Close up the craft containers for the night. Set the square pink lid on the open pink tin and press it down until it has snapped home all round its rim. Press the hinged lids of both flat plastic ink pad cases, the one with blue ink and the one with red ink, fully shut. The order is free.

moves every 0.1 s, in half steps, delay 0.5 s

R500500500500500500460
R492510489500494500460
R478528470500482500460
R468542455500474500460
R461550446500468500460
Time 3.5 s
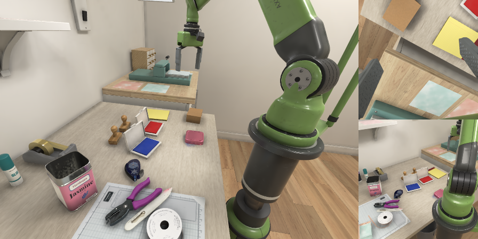C529 R512540441500600500420500439104

R458554439500466500460
R457556437500464500465
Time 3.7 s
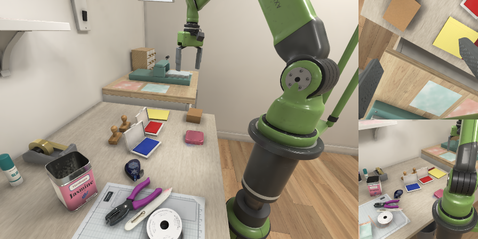C529 R512540441500600500421500438093

R456556439500464500500
R456556441500464500500
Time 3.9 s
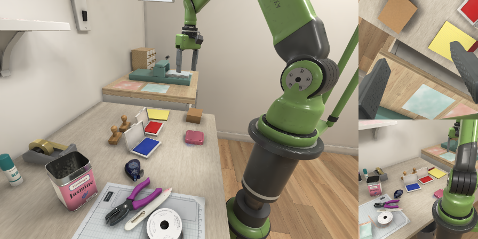C529 R508546435500600500429500429059

R458554441500466502500
R458554439500466502500
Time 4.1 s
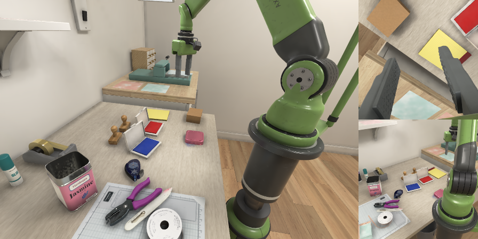C529 R504550430500600500436500423037

R460552442500468500500
R461550446500468500500
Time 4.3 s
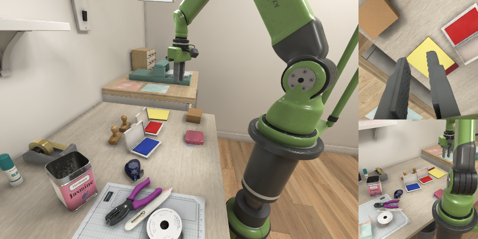C529 R500556424500600500447500415016

R473534462498478500500
R486516482
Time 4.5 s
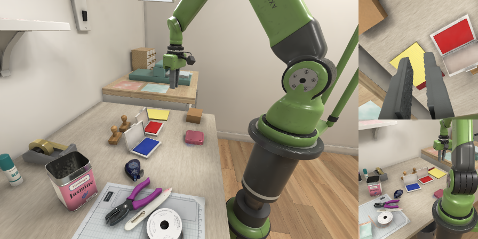C529 R496562418500600500458500409016

hold
R500500500500500502500
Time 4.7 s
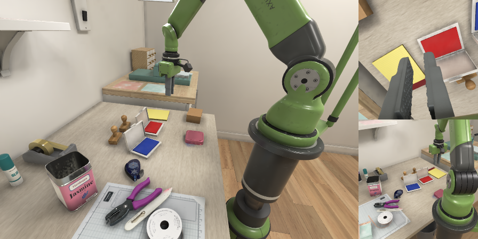C529 R490569410500600501472501404016

hold
hold
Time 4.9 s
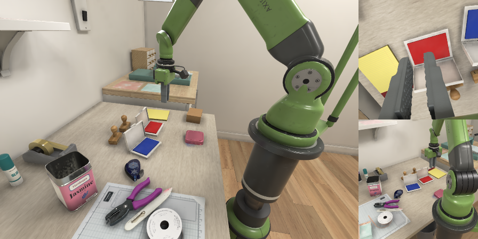C529 R488571407500600500478500403016

R466504509
R429510516
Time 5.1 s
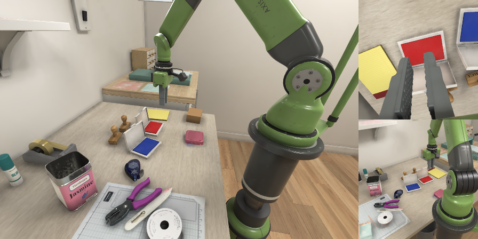C529 R488572406500600500478500402016

R404514520
R396516523
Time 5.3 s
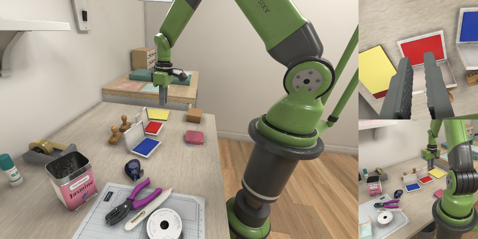C529 R488572406500600500479500402016

R404518522
R418522518
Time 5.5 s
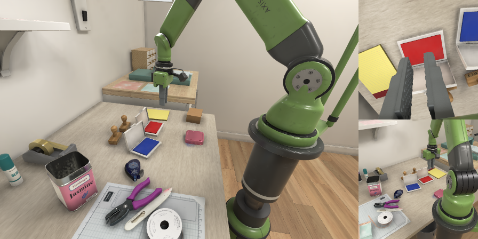C529 R486572407500600500478500402016

R446534512
R471544508
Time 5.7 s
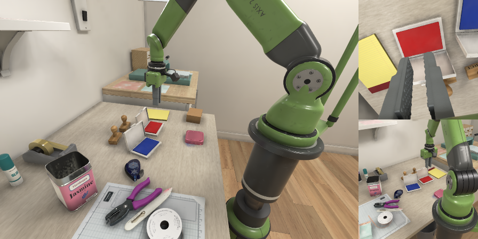C529 R476574409500600500478500402016

R492546503
R508538499
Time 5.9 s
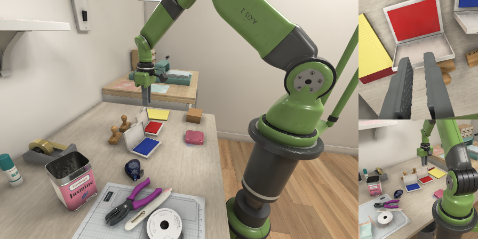C529 R466575411500600500478500402016

R533524493
R556512488
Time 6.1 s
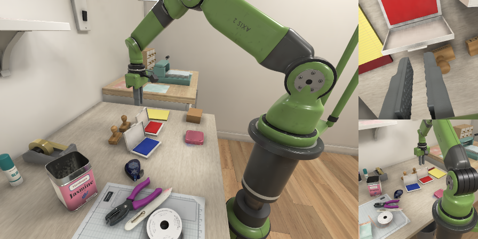C529 R459578413500600499478500402016

R571510484
R573520482
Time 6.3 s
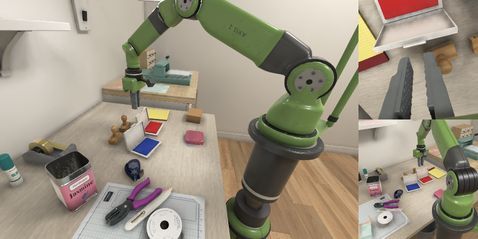C529 R458583413500600500478500402016

R565536485
R554546488
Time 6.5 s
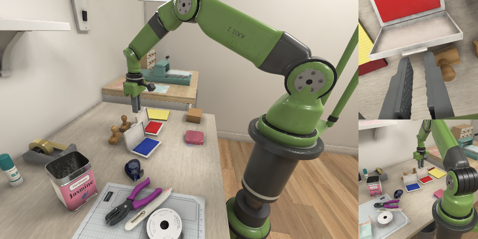C529 R461586413500600500478500402016

R542550492
R527546494
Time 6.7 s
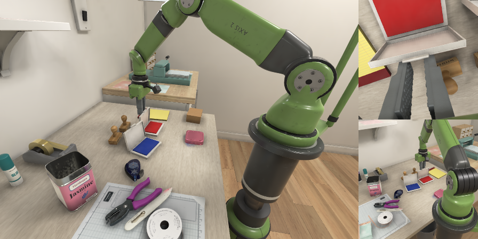C529 R468587411500600500478500402016

R515540496
R506532499
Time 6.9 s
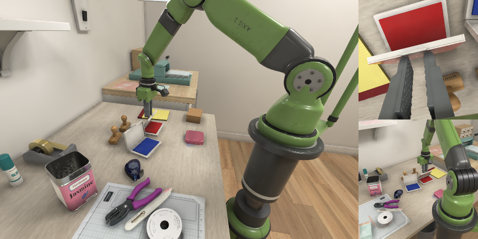C529 R475591409499600500479500402016

R502520500
R500500500
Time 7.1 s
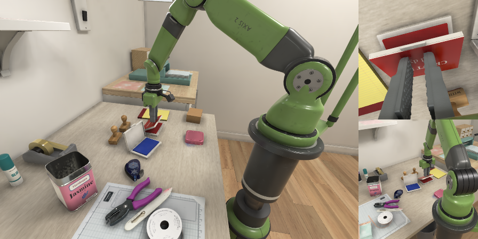C529 R479596408499600500478500402016

hold
hold
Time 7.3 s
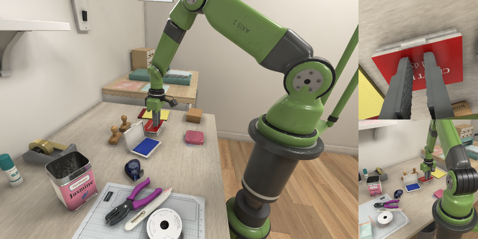C529 R481600408500600500478500402016

hold
hold
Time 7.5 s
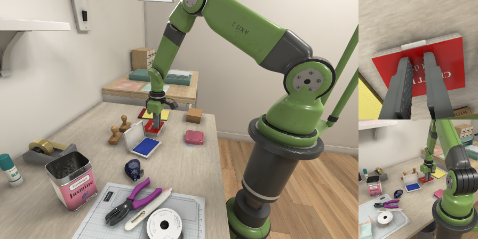C529 R481601408500600500478500402016

R500478486500502500500
R502454470500504500500
R505434450500508500500
R507428436500510500500
R509430425500512500500
R510438417500514500500
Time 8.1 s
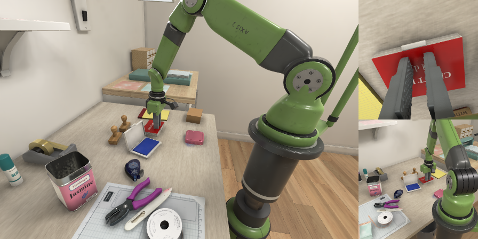C529 R481601408500600500478500402016

R511444409500514500500
R512450407498514500500
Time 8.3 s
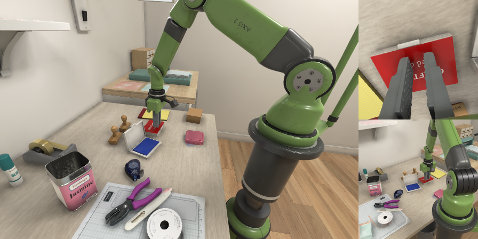C529 R482593402500600500475500403016

R511456413498514498500
R509464425498512498500
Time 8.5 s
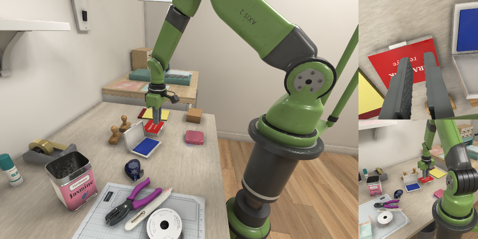C529 R483585395499600500471500404016

R505478452
hold
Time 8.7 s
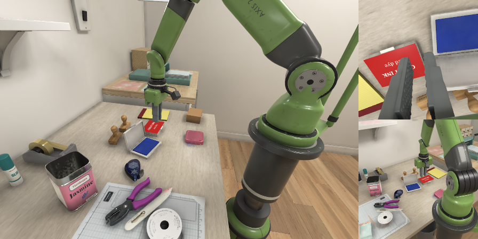C529 R484579385499600501466500406016

hold
hold
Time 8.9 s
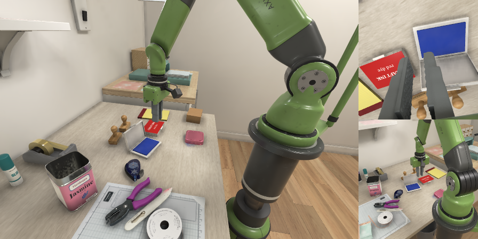C529 R485574376499600500462500408016

R467506515
R435512531
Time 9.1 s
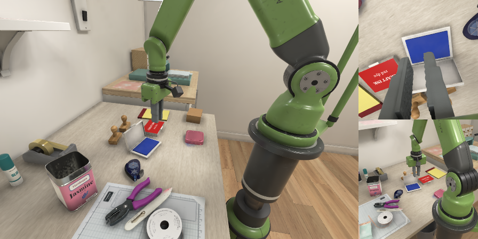C529 R486572371500600500459500409016

R411516542
R403518544
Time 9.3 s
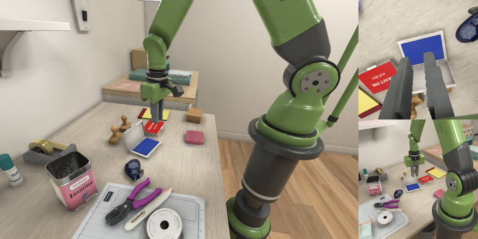C529 R486572370500600500459500409016

R407518543
R422522535
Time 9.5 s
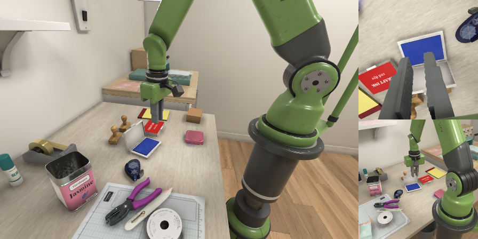C529 R484572371500600500459500409016

R446532524502500502500
R468544513
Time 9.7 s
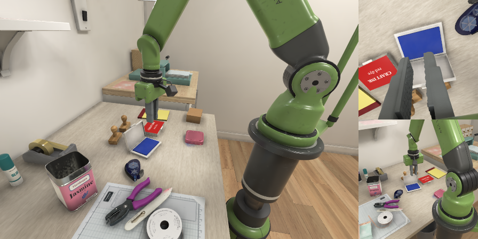C529 R477573374500600500459500409016

R489546504
R508540497
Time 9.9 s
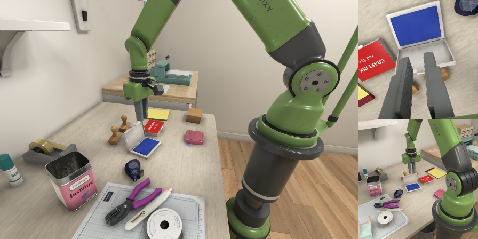C529 R465576380501600500459500409016

R532524487
R552512477
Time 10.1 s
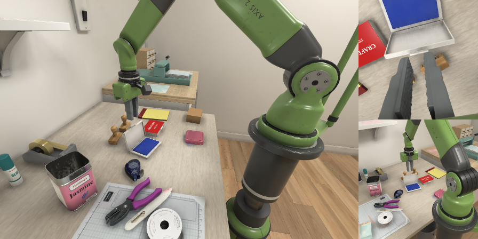C529 R460578382501600500459500409016

R565512469
R567520467
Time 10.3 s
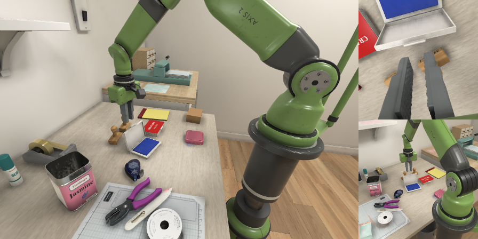C529 R457584383500600500459500409016

R561534471
R552546477
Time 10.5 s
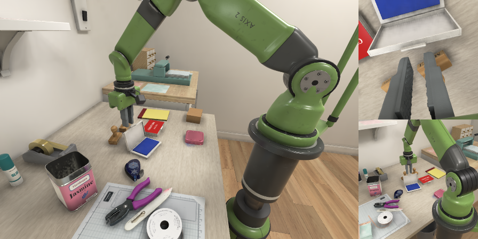C529 R459586383500600500459500409016

R539550483
R526546488
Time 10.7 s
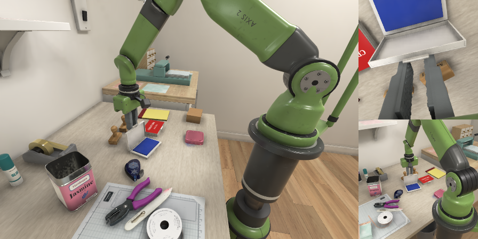C529 R465587380500600500459500409016

R513540494
R506534499
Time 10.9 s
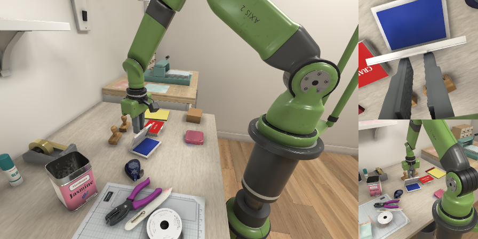C529 R472590377499600500459500409016

R502522500
hold
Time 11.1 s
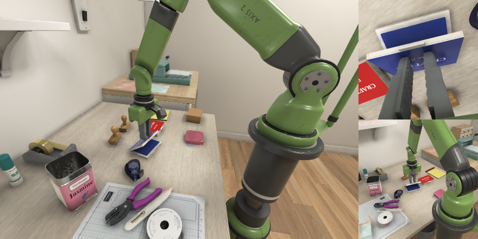C529 R477595375499600500459500409016

hold
R508500503500500500540
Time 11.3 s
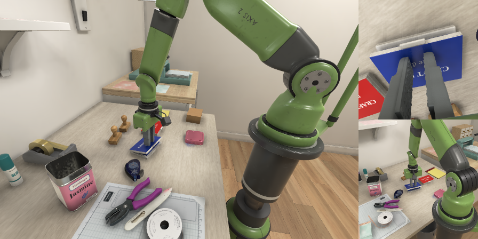C529 R479600373499600500459500409016

R516482504500498500540
R533456511500494500540
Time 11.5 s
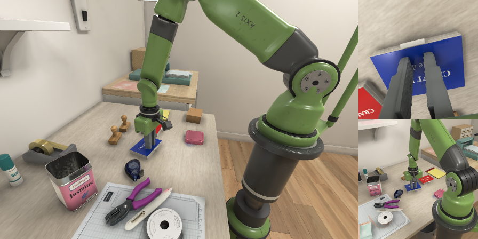C529 R479601373499600500459500409016

R552438518500490500540
R569438524500486500540
R581448526500484500540
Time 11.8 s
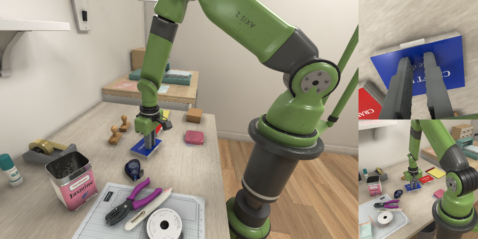C529 R480601373500600500459500409016

R591466528500484498540
R597482530500484498540
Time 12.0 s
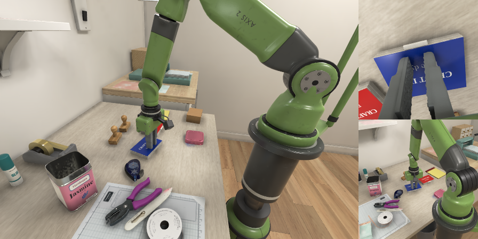C529 R481598374499600500460500408020

R601494531500482498540
R599500531500482500532
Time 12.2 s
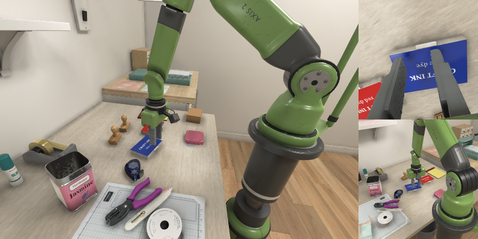C529 R489590377499600500465500406053

R593502530500484500500
R581502526500488498500
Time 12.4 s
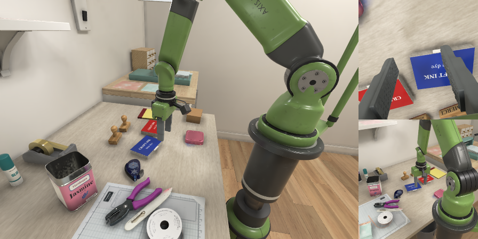C529 R496587379499600500469500405056

R550502515500492498500
hold
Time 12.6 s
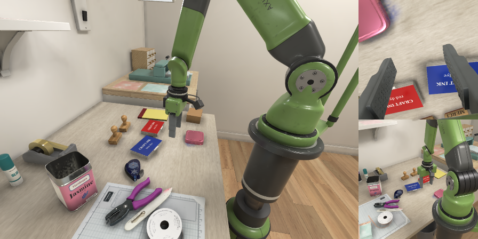C529 R506585382499600500475500403075

hold
hold
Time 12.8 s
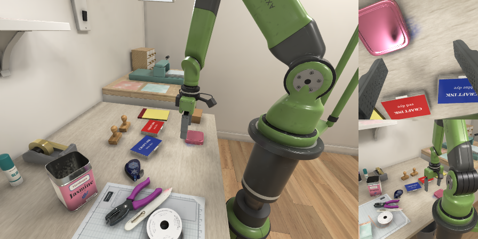C529 R517585385499600500482500402100

hold
R491518523
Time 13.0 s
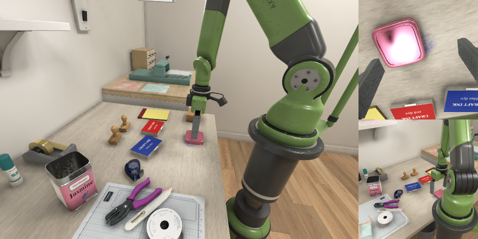C529 R524586388500600500486500401100

R482536540
R485548536
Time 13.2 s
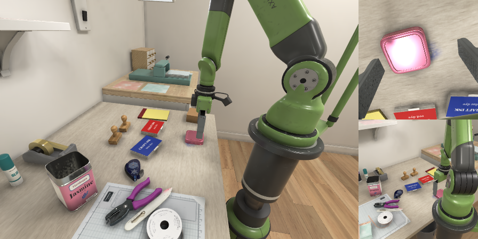C529 R525586388500600500487500401100

R491550521
R497550508
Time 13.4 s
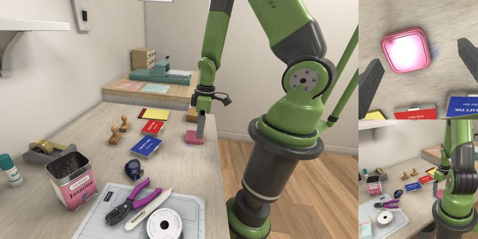C529 R525586388500600500486500401100

R498546502
R498528500
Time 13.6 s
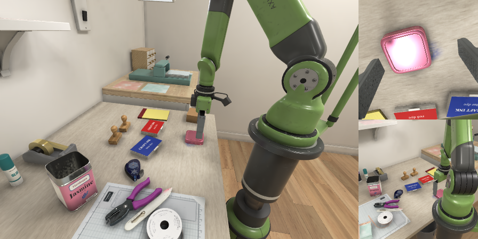C529 R523589392500600500486500401100

R500510500
hold
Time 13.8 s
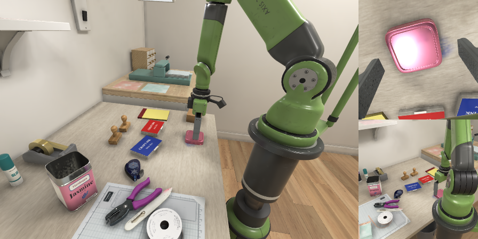C529 R522594394500600500486500401100

hold
hold
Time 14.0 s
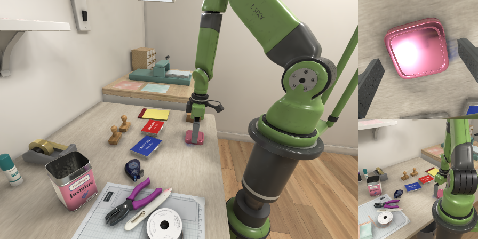C529 R522600395500600500486500401100

R500500500500500500472
hold
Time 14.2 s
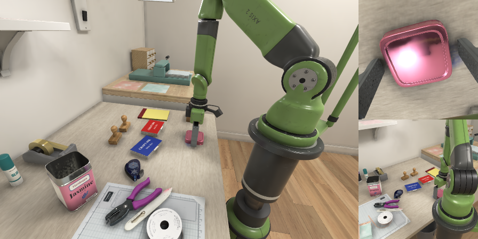C529 R522601395500600500486500401100

hold
hold
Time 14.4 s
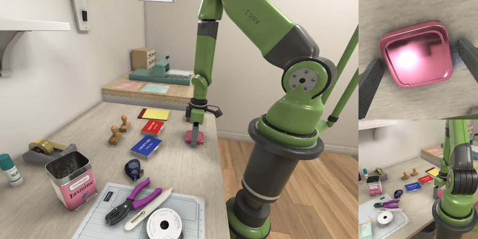C529 R522601395500600500486500401100

hold
hold
R493494493
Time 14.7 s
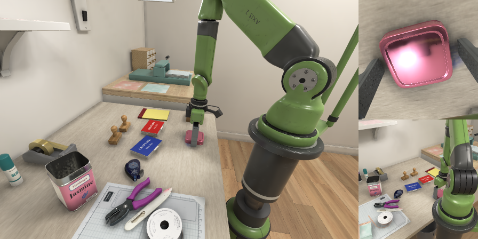C529 R522601395500600500486500401095

R479486481500502500500
R468480473500504500500
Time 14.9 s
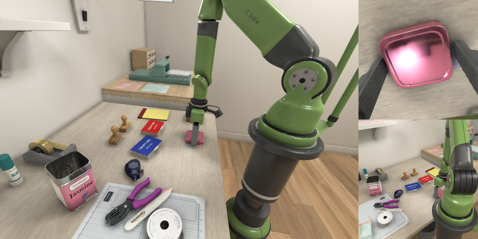C529 R522601395500600500487500401081

R459478466500506498500
R444468453503508496500
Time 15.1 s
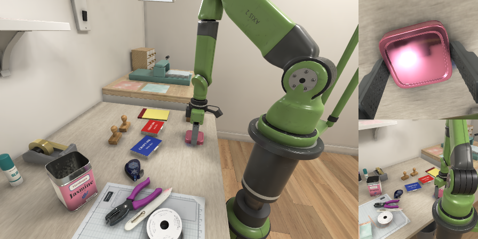C529 R522601394500600500486500401081

R428458441503510496500
R420454436503512496500
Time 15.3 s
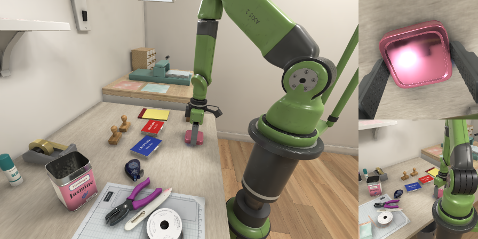C529 R520600393500600500486500401081

R419456432500512498500
R415456429500512498500
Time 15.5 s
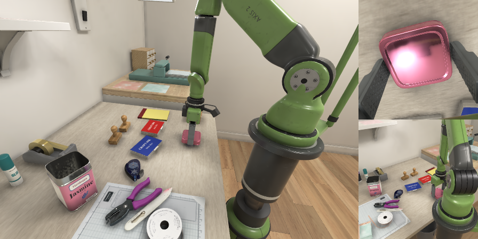C529 R516597389500600500484500401081

R417460429501512496500
R417462429501514496500
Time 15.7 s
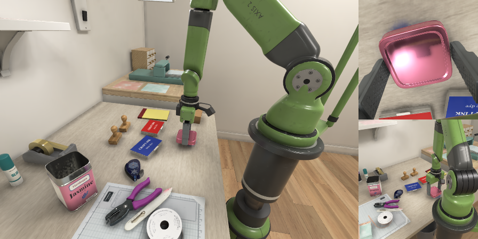C529 R509593384502600501481502402081

R415464429501514496500
R415464429500514498500
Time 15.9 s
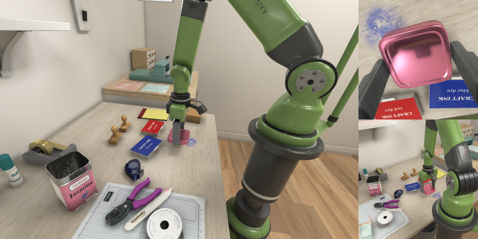C529 R498587375503600502476503403081

R415466429500512498500
R417466429501512496500
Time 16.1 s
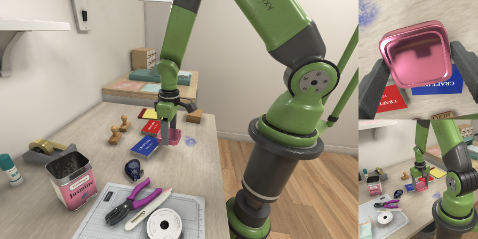C529 R490583368505600503472504404081

R415464429501512496500
R417464431501514496500
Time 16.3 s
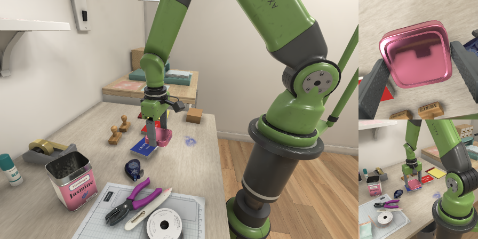C529 R483580362506600503468505405081

R417466431501514496500
R417466429501512496500
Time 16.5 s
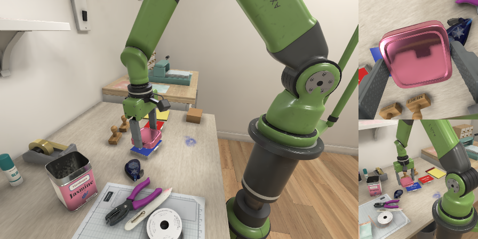C529 R475576355507600503464506407081

R417466429500512498500
R419470433500512498500
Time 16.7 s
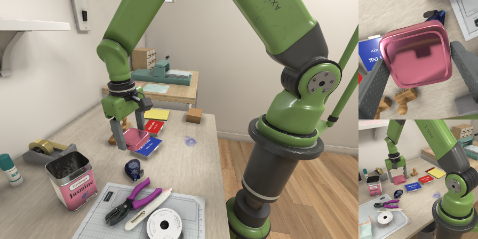C529 R464571345510599503459507409081

R430484443502512498500
R452512459502512498500
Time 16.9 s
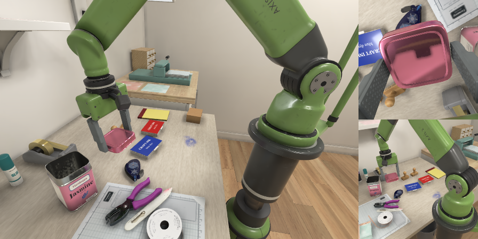C529 R455568338512599503454508412081

R473534478500510498500
R489528492
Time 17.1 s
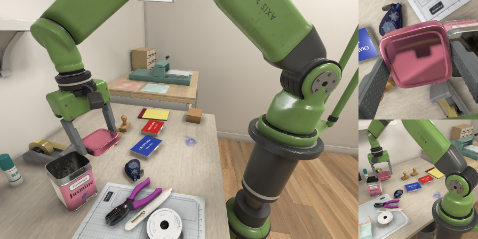C529 R449565332513599503451509413081

hold
R498500500
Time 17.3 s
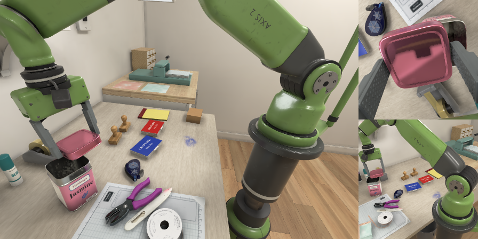C529 R441563326514599504448510415081

hold
hold
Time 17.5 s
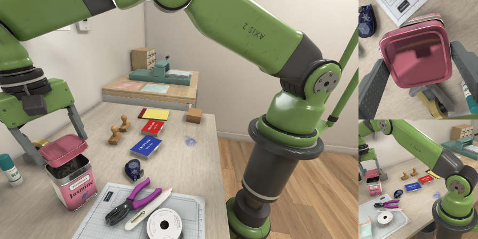C529 R438567324515599504445511417081

R500506500
R500518500
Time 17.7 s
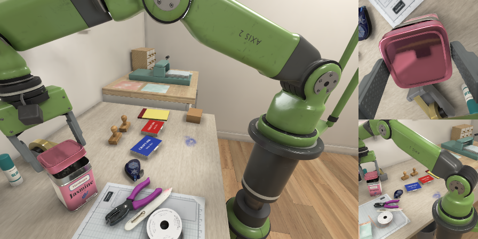C529 R438568323515599503444511418081

R500522502
R500516502
R504508503
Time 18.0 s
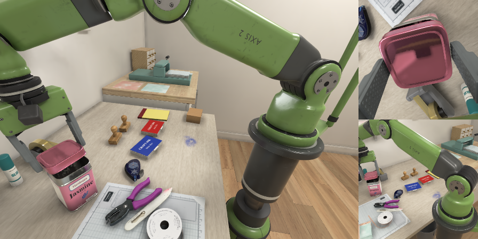C529 R438568323515599503444511418081

R510504501
R510502501499500506500
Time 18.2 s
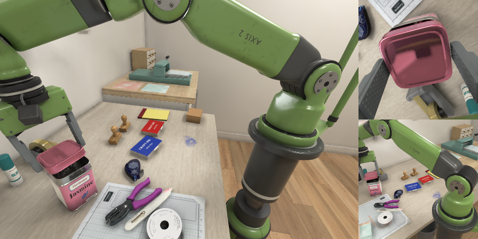C529 R438569323515599503444511418081

R506504501498500514500
R502506500497500520500
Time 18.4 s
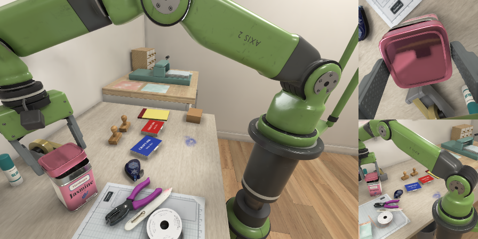C529 R438571324515599503444511418081

R500510500497500520500
R500514500496500516500
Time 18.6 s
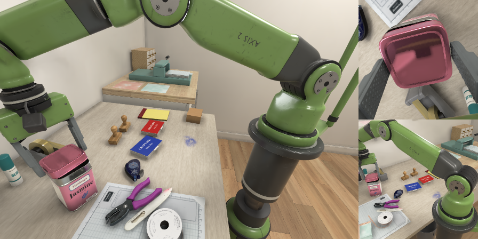C529 R438572324515599503444511418081

R498520500
R498522500500500502500
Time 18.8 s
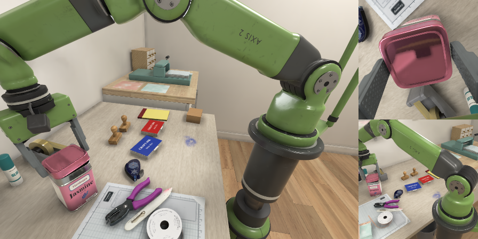C529 R439572324510599502444508418081

R500524500
R500520500
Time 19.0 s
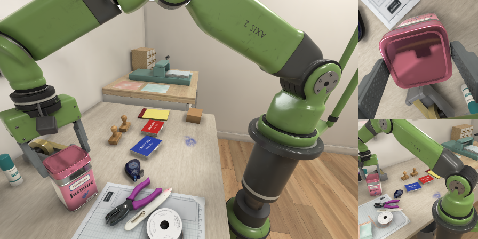C529 R439573324505600501444504418081

R500520500
hold
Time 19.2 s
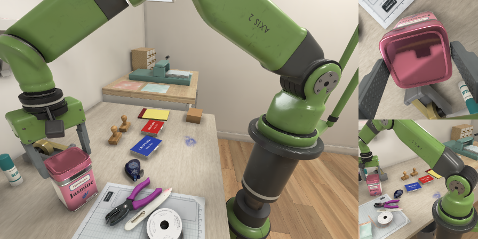C529 R439575324500600500444500417081

hold
R500504500
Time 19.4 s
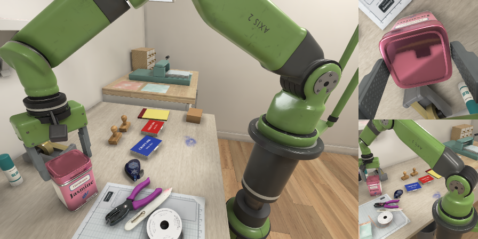C529 R439576324500600500443500418081

R500490500
R500488500
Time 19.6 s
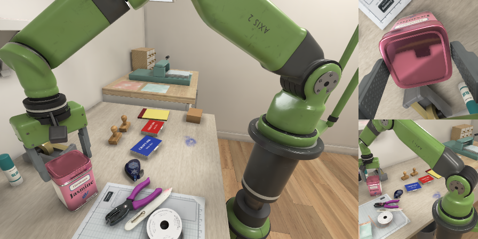C529 R439576324500600500443500418081

hold
R500494500
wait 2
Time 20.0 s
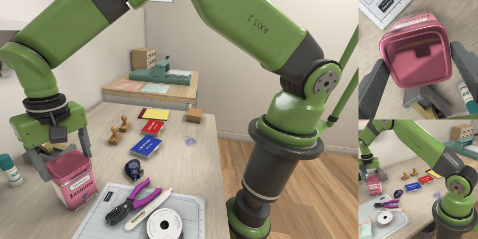C529 R439576324500600500443500418081

hold
R500506500
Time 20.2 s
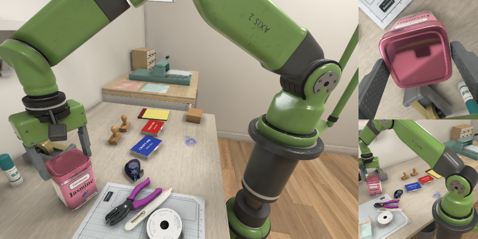C529 R439575324500600500444500417081

R500512500
R500510500
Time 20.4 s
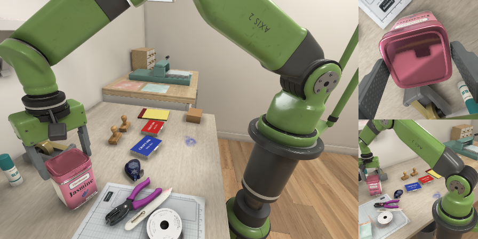C529 R439575324500600500444500417081

hold
hold
R500502500500500500523
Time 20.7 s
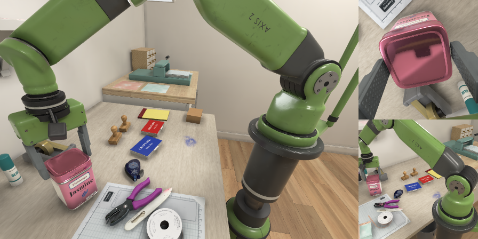C529 R439575324500600500444500417081

hold
hold
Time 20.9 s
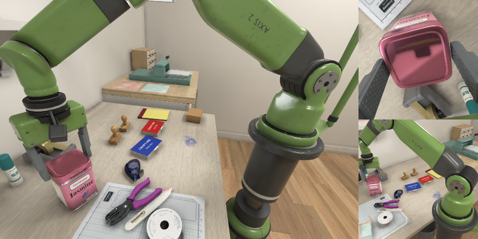C529 R439576324500600500444500417081

hold
hold
hold
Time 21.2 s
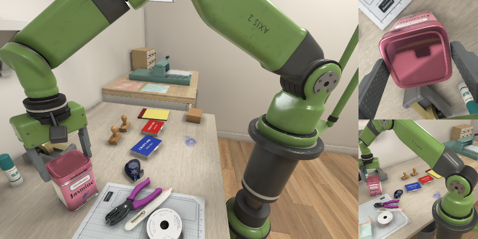C529 R439576324500600500444500417081

R500484500
R500458500
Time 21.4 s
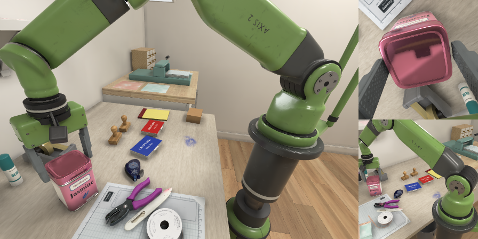C529 R439577324500600500444500417102

R502434498
R511420494
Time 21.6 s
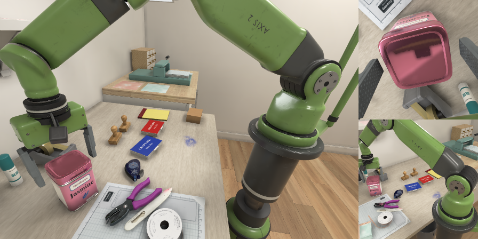C529 R439577324500600500444500417104

R520418487
R527424482
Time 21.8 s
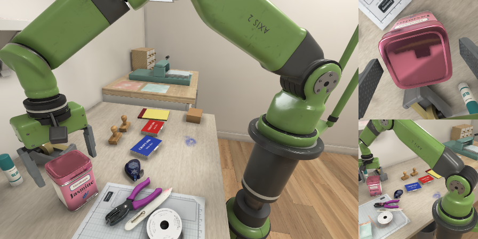C529 R439575324500600500444500417104

R525446483
R514472490
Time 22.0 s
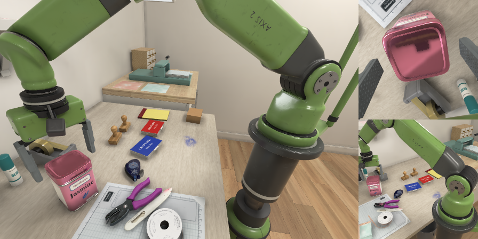C529 R439569324500600500443500418104

hold
hold
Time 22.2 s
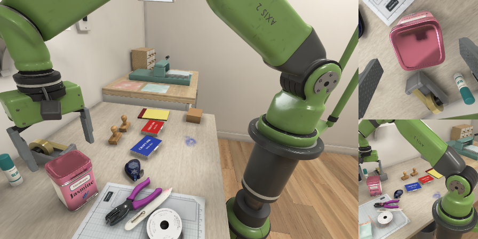C529 R441560322499600500444500417104

hold
hold
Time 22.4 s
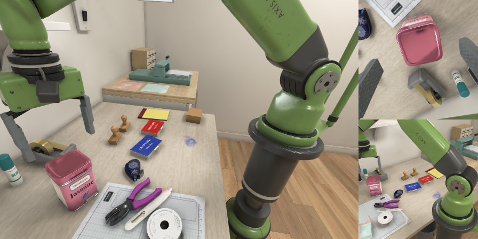C529 R444554321499600500444500417104

hold
hold
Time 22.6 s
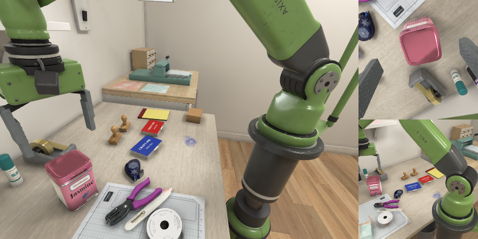C529 R444553320500600500444500417104

hold
hold
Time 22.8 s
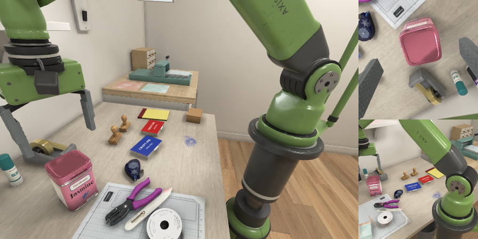C529 R444553320500600500444500417104

hold
hold
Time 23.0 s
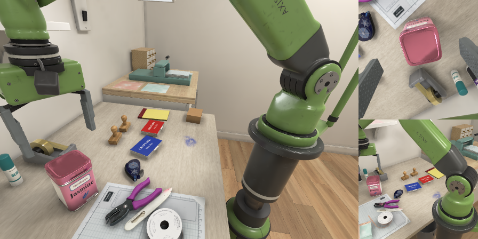C529 R444553320500600500444500417104

hold
hold
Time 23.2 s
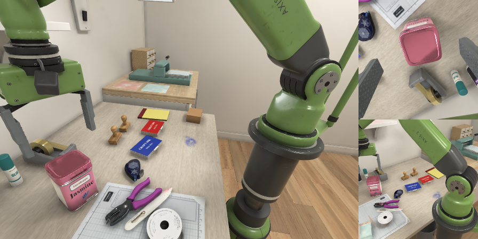C529 R444553320500600500444500417104

hold
hold
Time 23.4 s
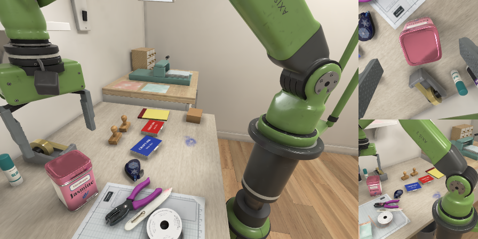C529 R444553320500600500444500417104

done
